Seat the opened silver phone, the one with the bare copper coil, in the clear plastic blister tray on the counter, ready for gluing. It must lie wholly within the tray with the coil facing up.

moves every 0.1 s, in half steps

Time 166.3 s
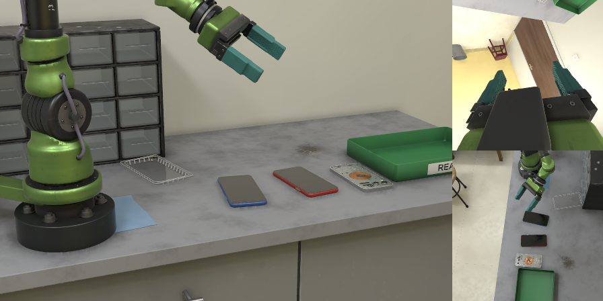C517 R518551555580555474544477587094e426485518

R500500500500500500488
R506506502504502504500
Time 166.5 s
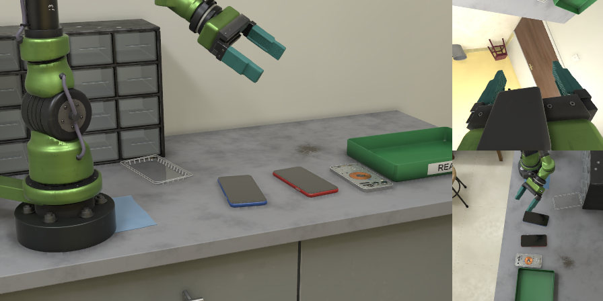C517 R518551556579555474544477587094e426485518

R514514503508504510500
R522524503513506515500
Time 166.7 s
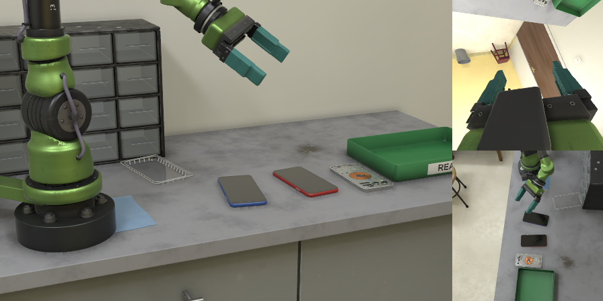C517 R520553556576559475547476585090e428485519

R528532505517508521500
R532536507519508523500
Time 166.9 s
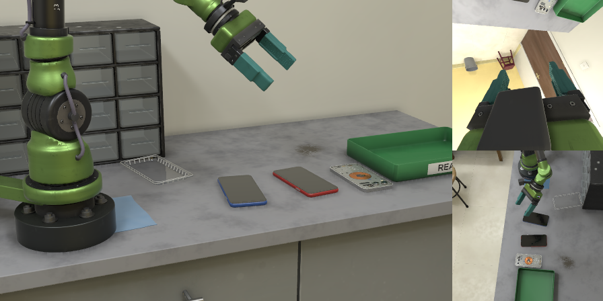C517 R524557556570567477552474581082e430485522

R534538506521510525500
R534538508523510527500
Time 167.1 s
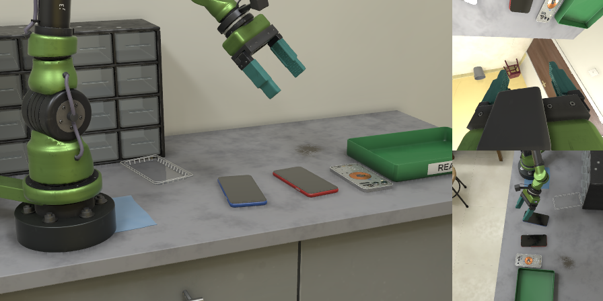C517 R528561557562576480558473577082e434486525

R536538508523510525500
R537538510523510525500
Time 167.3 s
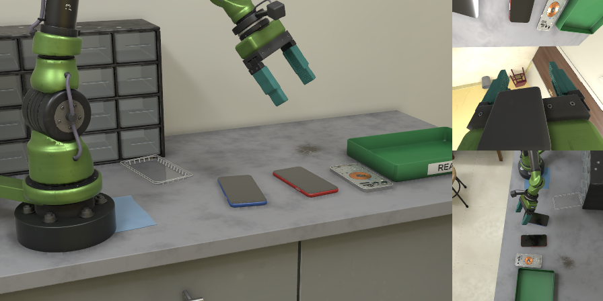C517 R532566558554583484563473572082e439486528

R535538510523510527500
R535538510523510527500
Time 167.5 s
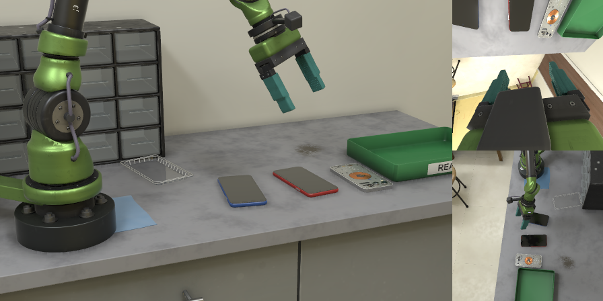C517 R535570559545589490569473568082e445488531

R535538510523510525500
R535536510523510525500
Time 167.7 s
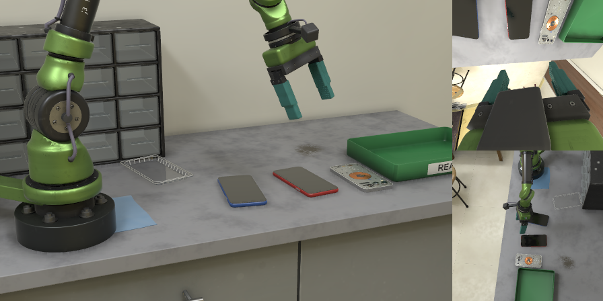C517 R539574560536593496574475563082e451490534

R535536510523510525500
R537536510523510527500
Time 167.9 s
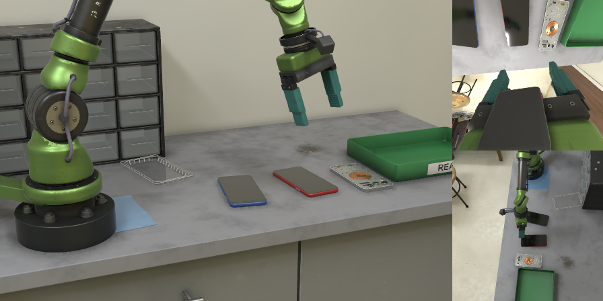C517 R543578561526596503579477557082e458493535

R537534512523510527500
R535534512523510525500
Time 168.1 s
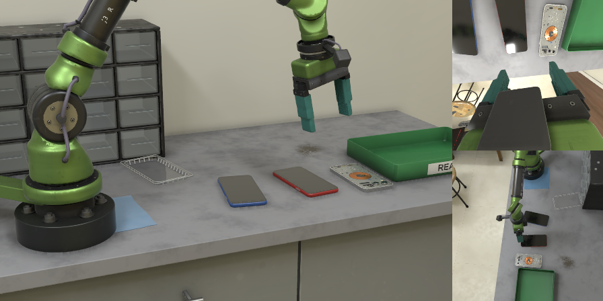C517 R547581563516598510583481552082e466497535

R535534510523510525500
R537536512523510525500
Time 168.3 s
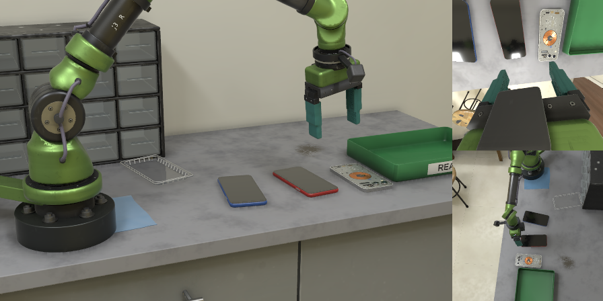C517 R551585564507598518587484548082e474502534

R541540514523510525500
R545546518523510525500
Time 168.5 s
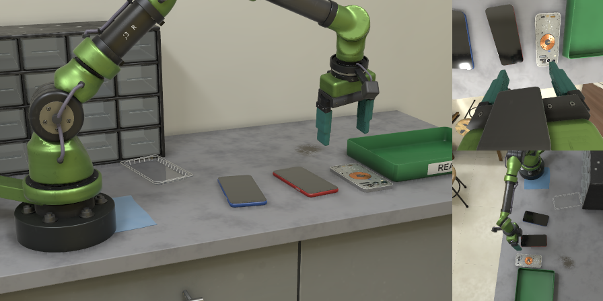C517 R555590566499596526589489543082e482508533

R551550520523510527500
R553554522521510523500
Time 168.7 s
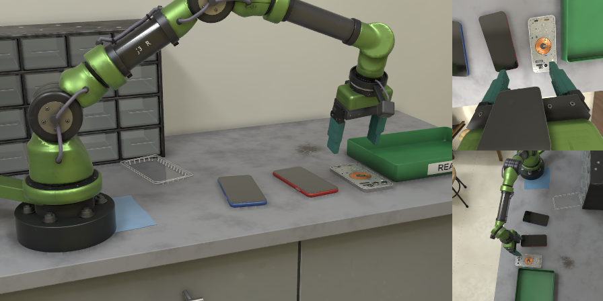C517 R561595568490593535592495539082e491519532

R551556522517508517500
R543548520511506512500
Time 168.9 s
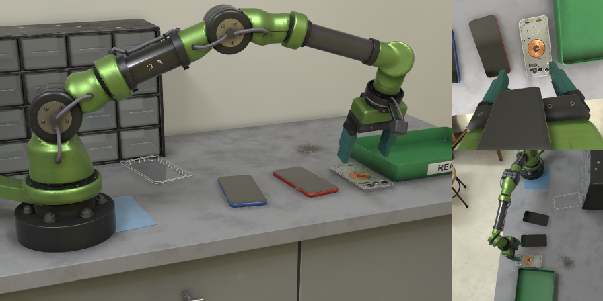C517 R566601570485590540593499537082e498532532

R535538516506504508500
R523524511
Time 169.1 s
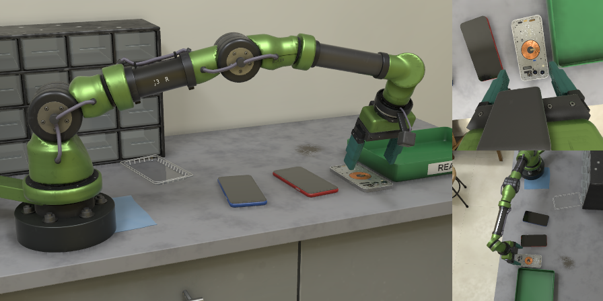C517 R569605571483589542593501536082e502543533

R508512506502500500500
hold
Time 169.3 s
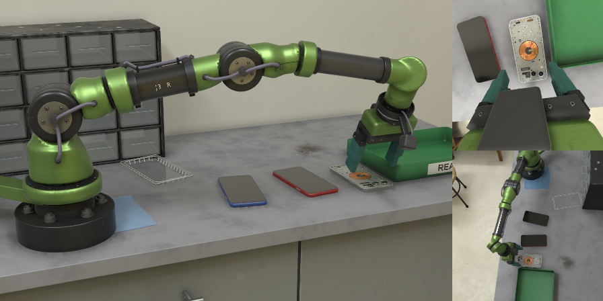C517 R570606572483589542593500536082e503547533

hold
R502500502
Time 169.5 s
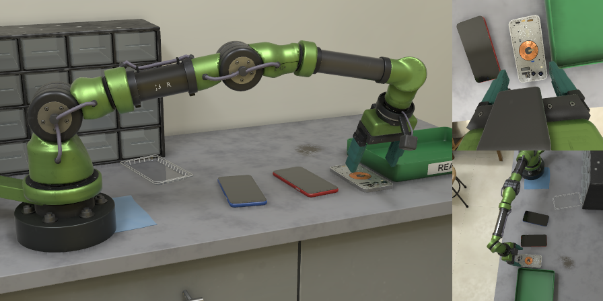C517 R570606572484589542593500536082e503547533

R502514504
R502528508
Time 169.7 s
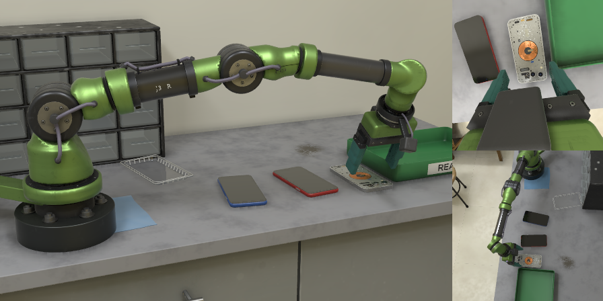C517 R570608572484589542593500536082e503548533

R500534510
R498532510
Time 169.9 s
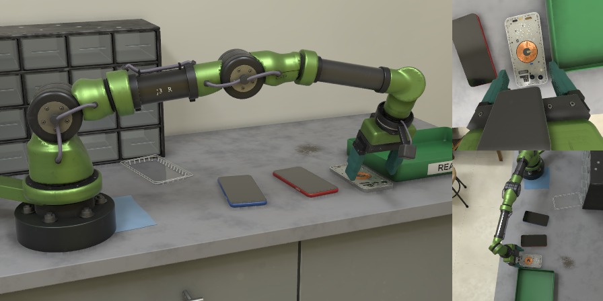C517 R570611574484589542593500536082e503551534

R500526506
R500518504
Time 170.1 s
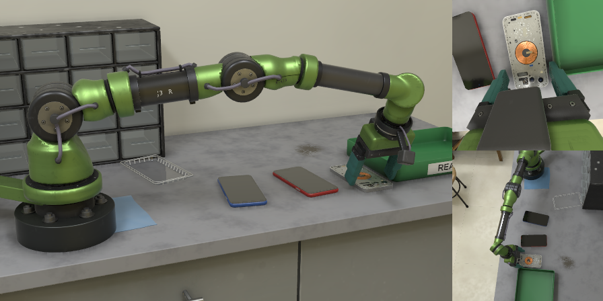C517 R570613574484589542593500536082e504552534

hold
R498508500
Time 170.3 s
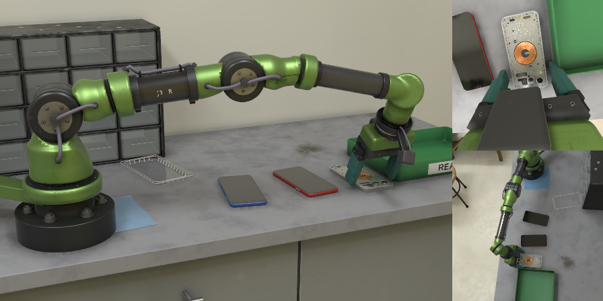C517 R570614575485589543593499536082e504552534

hold
R496508498
hold
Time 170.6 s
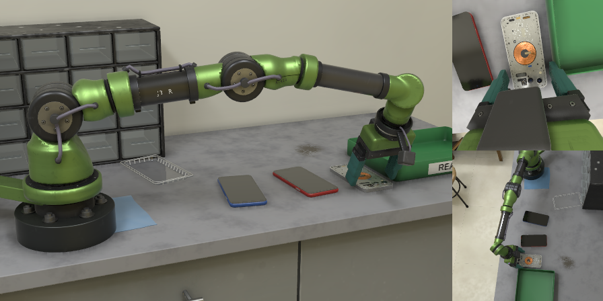C517 R570614575485589543593499536082e504552534

hold
R498502498500500502500
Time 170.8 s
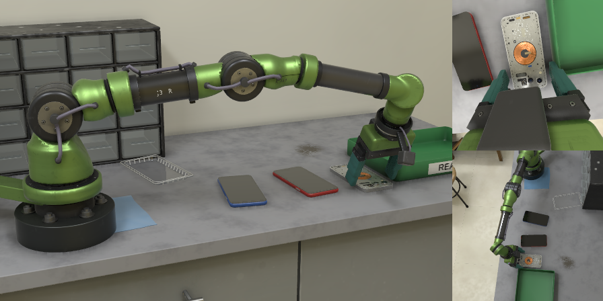C517 R570614575485589543593499536082e504552534

R498496498500500500500
R496496496
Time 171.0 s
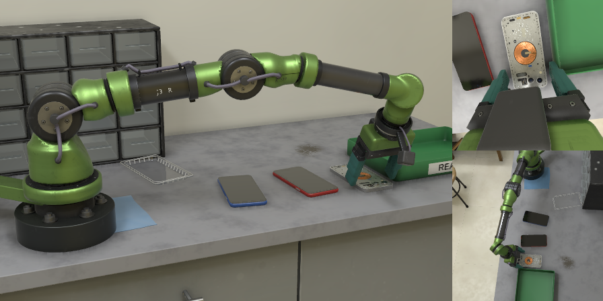C517 R570613574485589543593498536082e504551534

R494500494
R496506496
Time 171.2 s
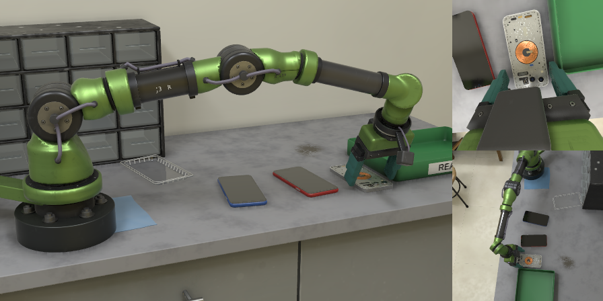C517 R570614574485589543593498536082e503549534

R498508498
R498506500
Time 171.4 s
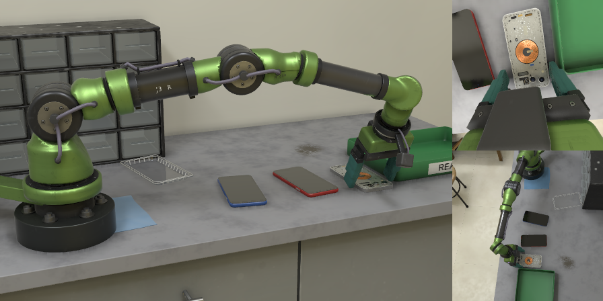C517 R569614574485589543593499536082e503549534

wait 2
R500500500500500500460
R500500500500500500460
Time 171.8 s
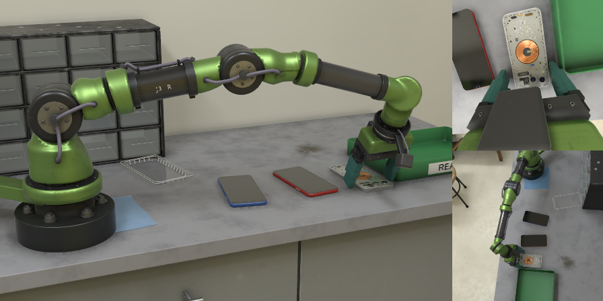C517 R569615574485589543593499536082e503549534

R500500500500500500460
hold
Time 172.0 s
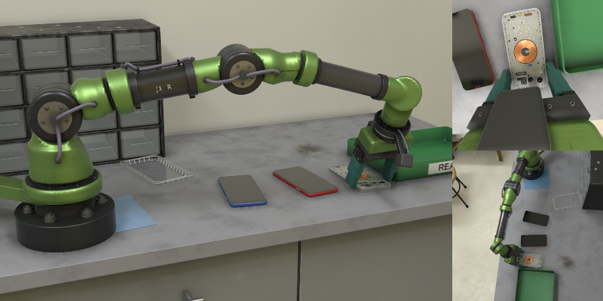C517 R569615574485589543593499536072e503549534

R500500500500500500460
R500500500500500500490
R500498500500500500490
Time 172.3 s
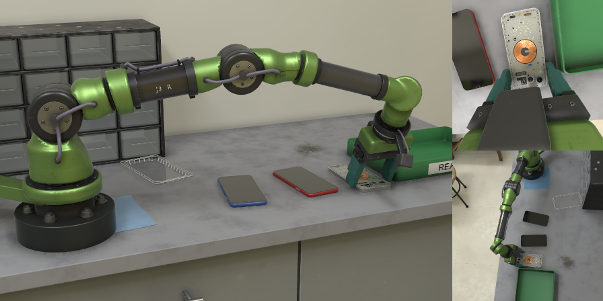C517 R569615574485589543593499536071e503549534

R496486498500500500490
R490472496
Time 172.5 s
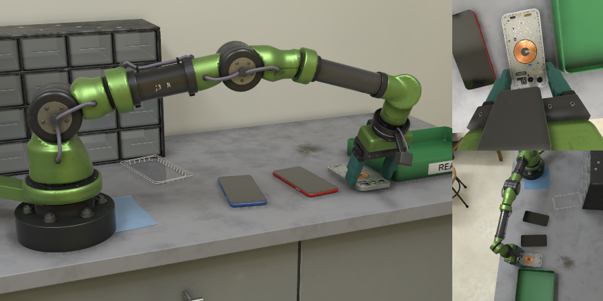C517 R569613573485589543593499536071e503547533

R480462493
R471462489
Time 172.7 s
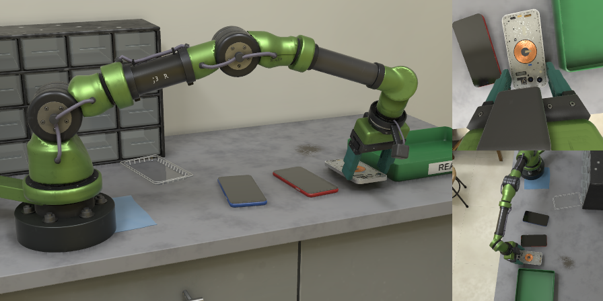C517 R566609573485589543593498536071e501541533

R480474491
R492490496
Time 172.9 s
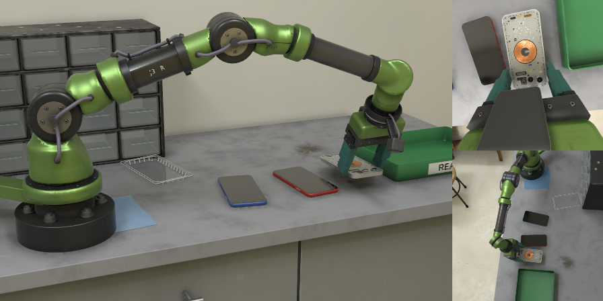C517 R564607572485589543593498535071e500535532

hold
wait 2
R500498500
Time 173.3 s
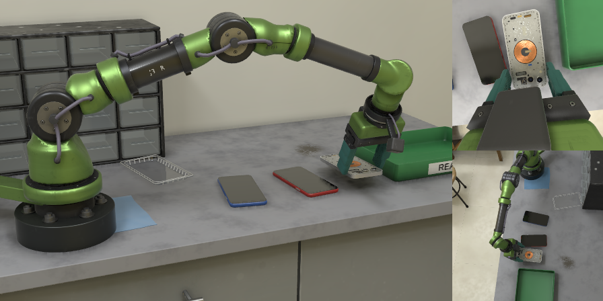C517 R564607572485589543593499536071e500535532

hold
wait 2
R482496503e488474507
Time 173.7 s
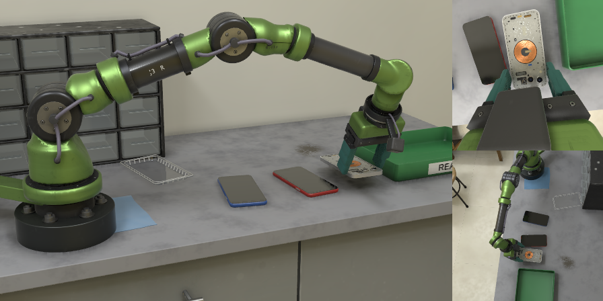C517 R564607572485589543593499536071e500535532

R460492506500498500500e476448507
R440488509500496500500e464432512
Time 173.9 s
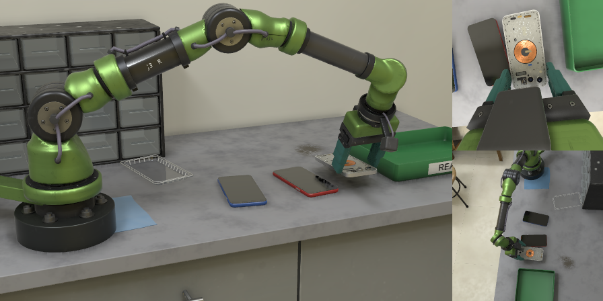C517 R560606572485589543593498536071e497529532

R426488509500494500500e456430512
R410490508500492502500e450426506
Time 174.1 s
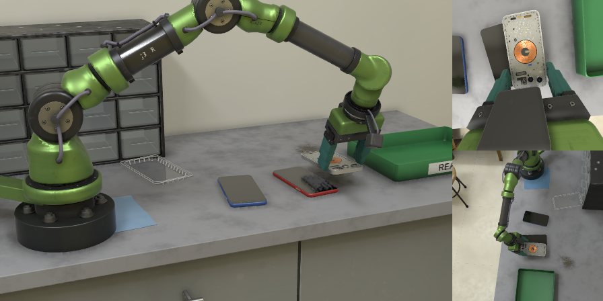C517 R553605573485589542593498538071e492521534

R396492509500492502500
R390494509500490502500
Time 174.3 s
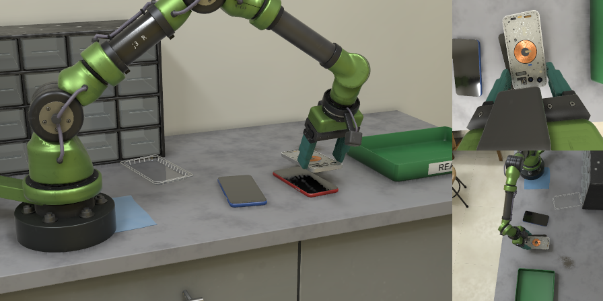C517 R542604574483589542592498540071e486513534

R388498511502490502500
R388500511502490502500
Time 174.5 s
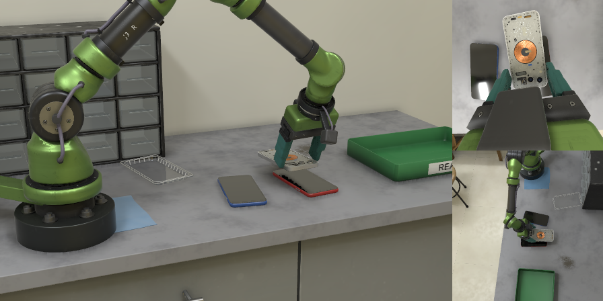C517 R530604575481589542590498543071e480507533

R388500511500490502500
R390500513500488502500
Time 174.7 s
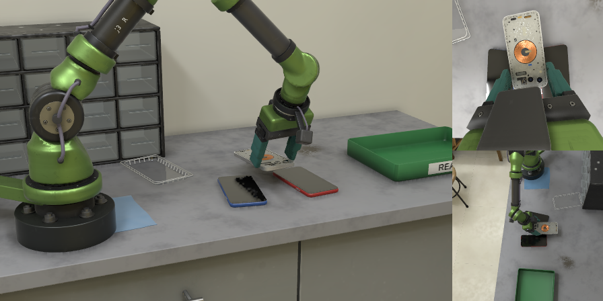C517 R518604577480589541589498547071e474502533

R391500515500488502500
R391500517500490504500
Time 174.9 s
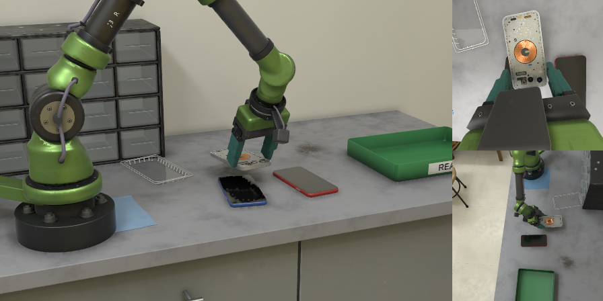C517 R506604578478589540586499550071e469498532

R391502519500490504500
R397506519500490502500
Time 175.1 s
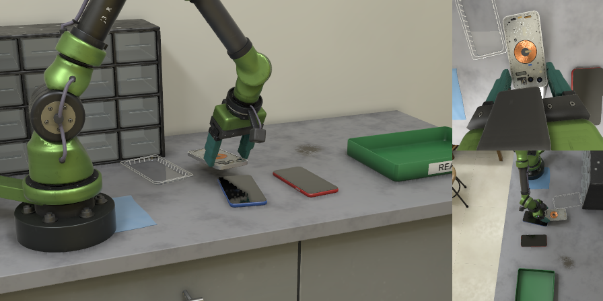C517 R494604580476589539585500553071e463495532

R403508518500492500500
R415508516500494502500
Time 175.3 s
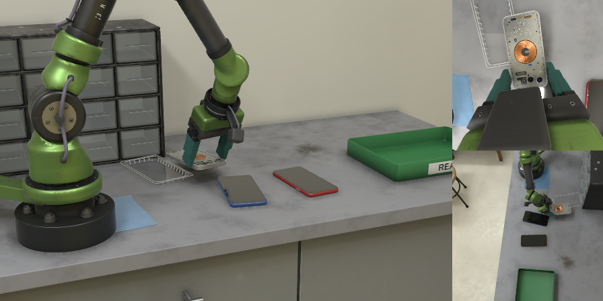C517 R483605582475589538583499556071e459493533

R431510513
R447510512
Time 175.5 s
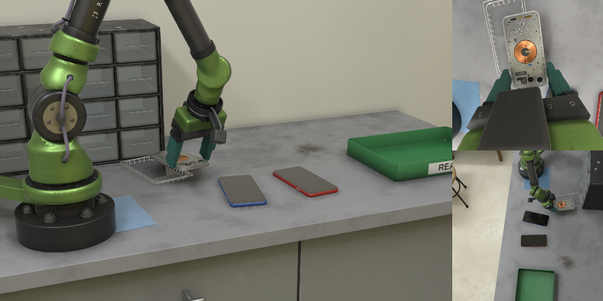C517 R475606584474589538582500557071e457492533

R462508510
R480504505
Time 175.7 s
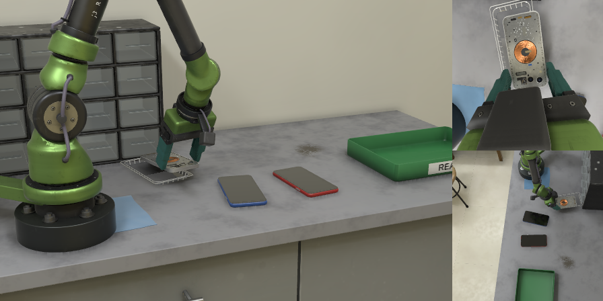C517 R471608585473589538582500557071e456491533

hold
hold
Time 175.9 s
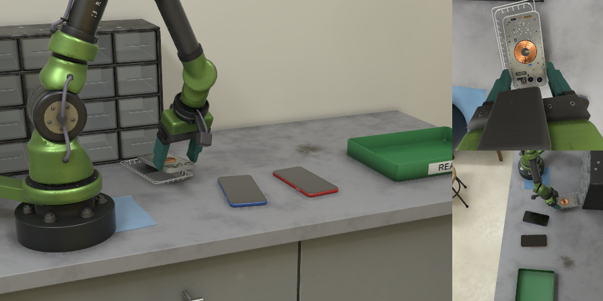C517 R470608585473589538582500557071e455491534

hold
R486504507502498500500
R472510511504498502500
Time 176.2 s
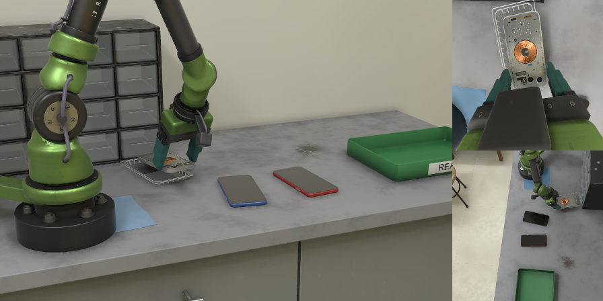C517 R469608586473588538582500557071e455491534

R470516511
R478518509
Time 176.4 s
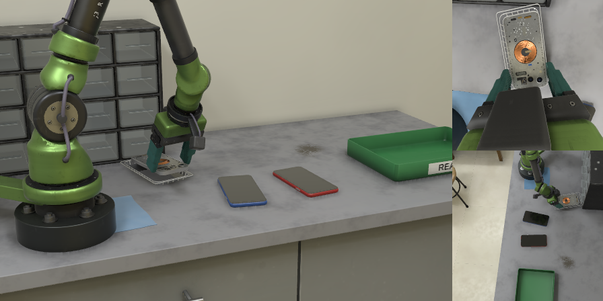C517 R466610587472588539582500558071e457492535

R488516505
R496512502
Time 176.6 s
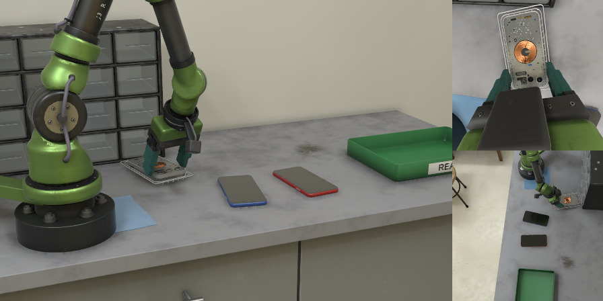C517 R464612587472588539582500558071e458493535

R498508502
hold
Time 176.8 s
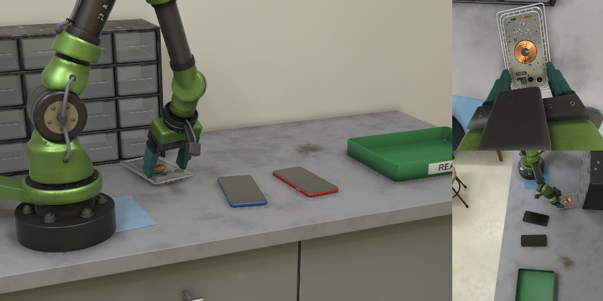C517 R464613588472588539582500558071e459493536

hold
hold
R500500500500500500511
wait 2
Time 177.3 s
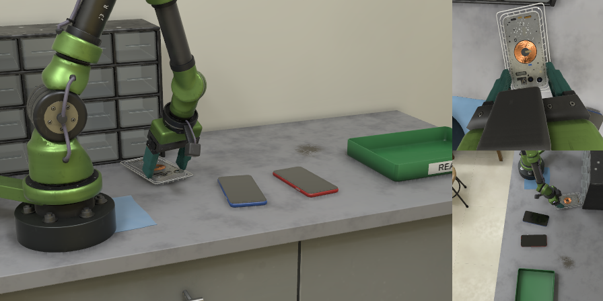C517 R464613588472588539582500558071e459493536

hold
hold
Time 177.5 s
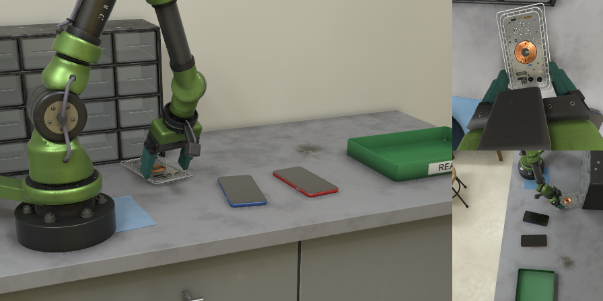C517 R464613588472588539582500558082e459493536

hold
R500490500
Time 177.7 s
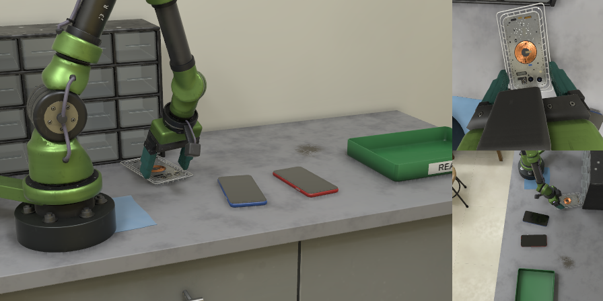C517 R464613588472588539582500558082e459493536

R500472500
R502452496
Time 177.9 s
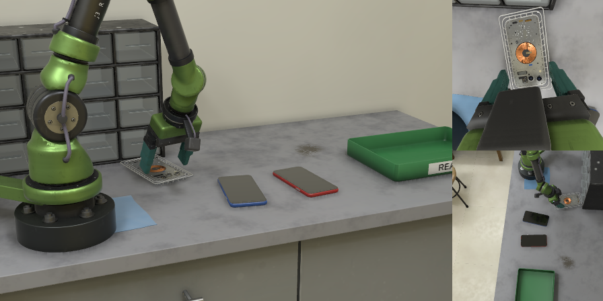C517 R464609588472588539582500558082e456492535

R506434492
R510422490
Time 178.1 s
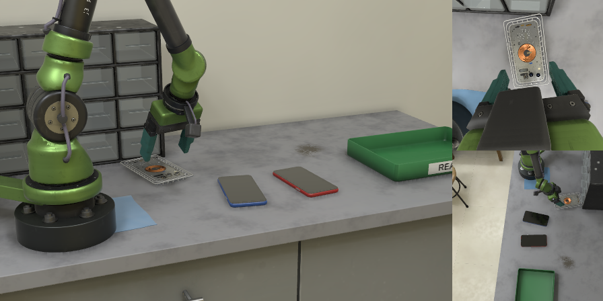C517 R465601587473588539582500558082e450489532

R511416485
R511420481
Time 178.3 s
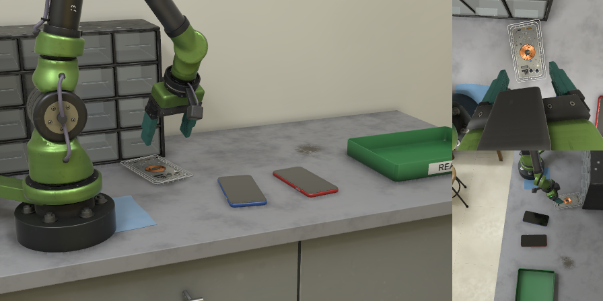C517 R466592585473588539582500558082e442487528

R511434483
R509456488
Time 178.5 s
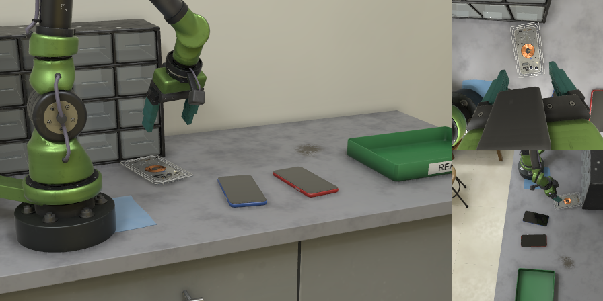C517 R467585583473588539582500558082e436486525

hold
R500496500
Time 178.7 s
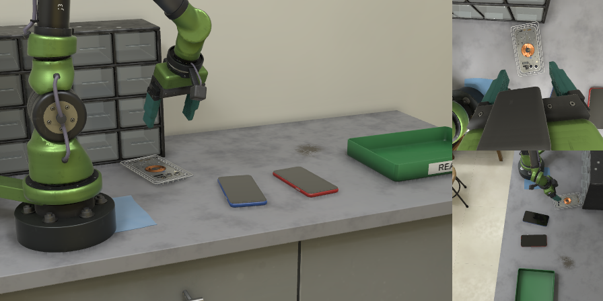C517 R468584583472588539582500558082e434485524

hold
R500500500
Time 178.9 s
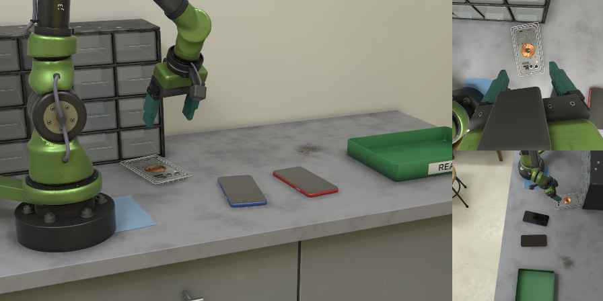C517 R468584583472588539582500558082e434485524

hold
hold
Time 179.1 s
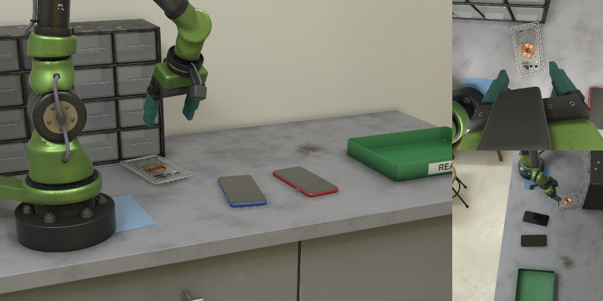C517 R468584583472588539582500558082e434485524

hold
hold
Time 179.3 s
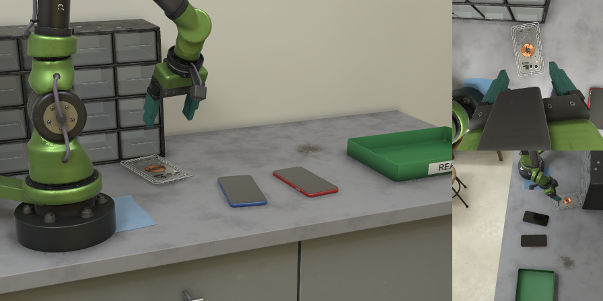C517 R468584583472588539582500558082e434485524

hold
hold
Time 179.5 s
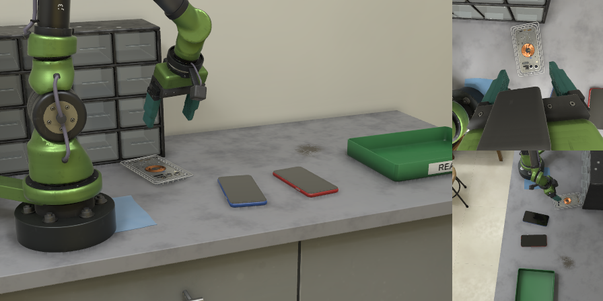C517 R468584583472588539582500558082e434485524

done
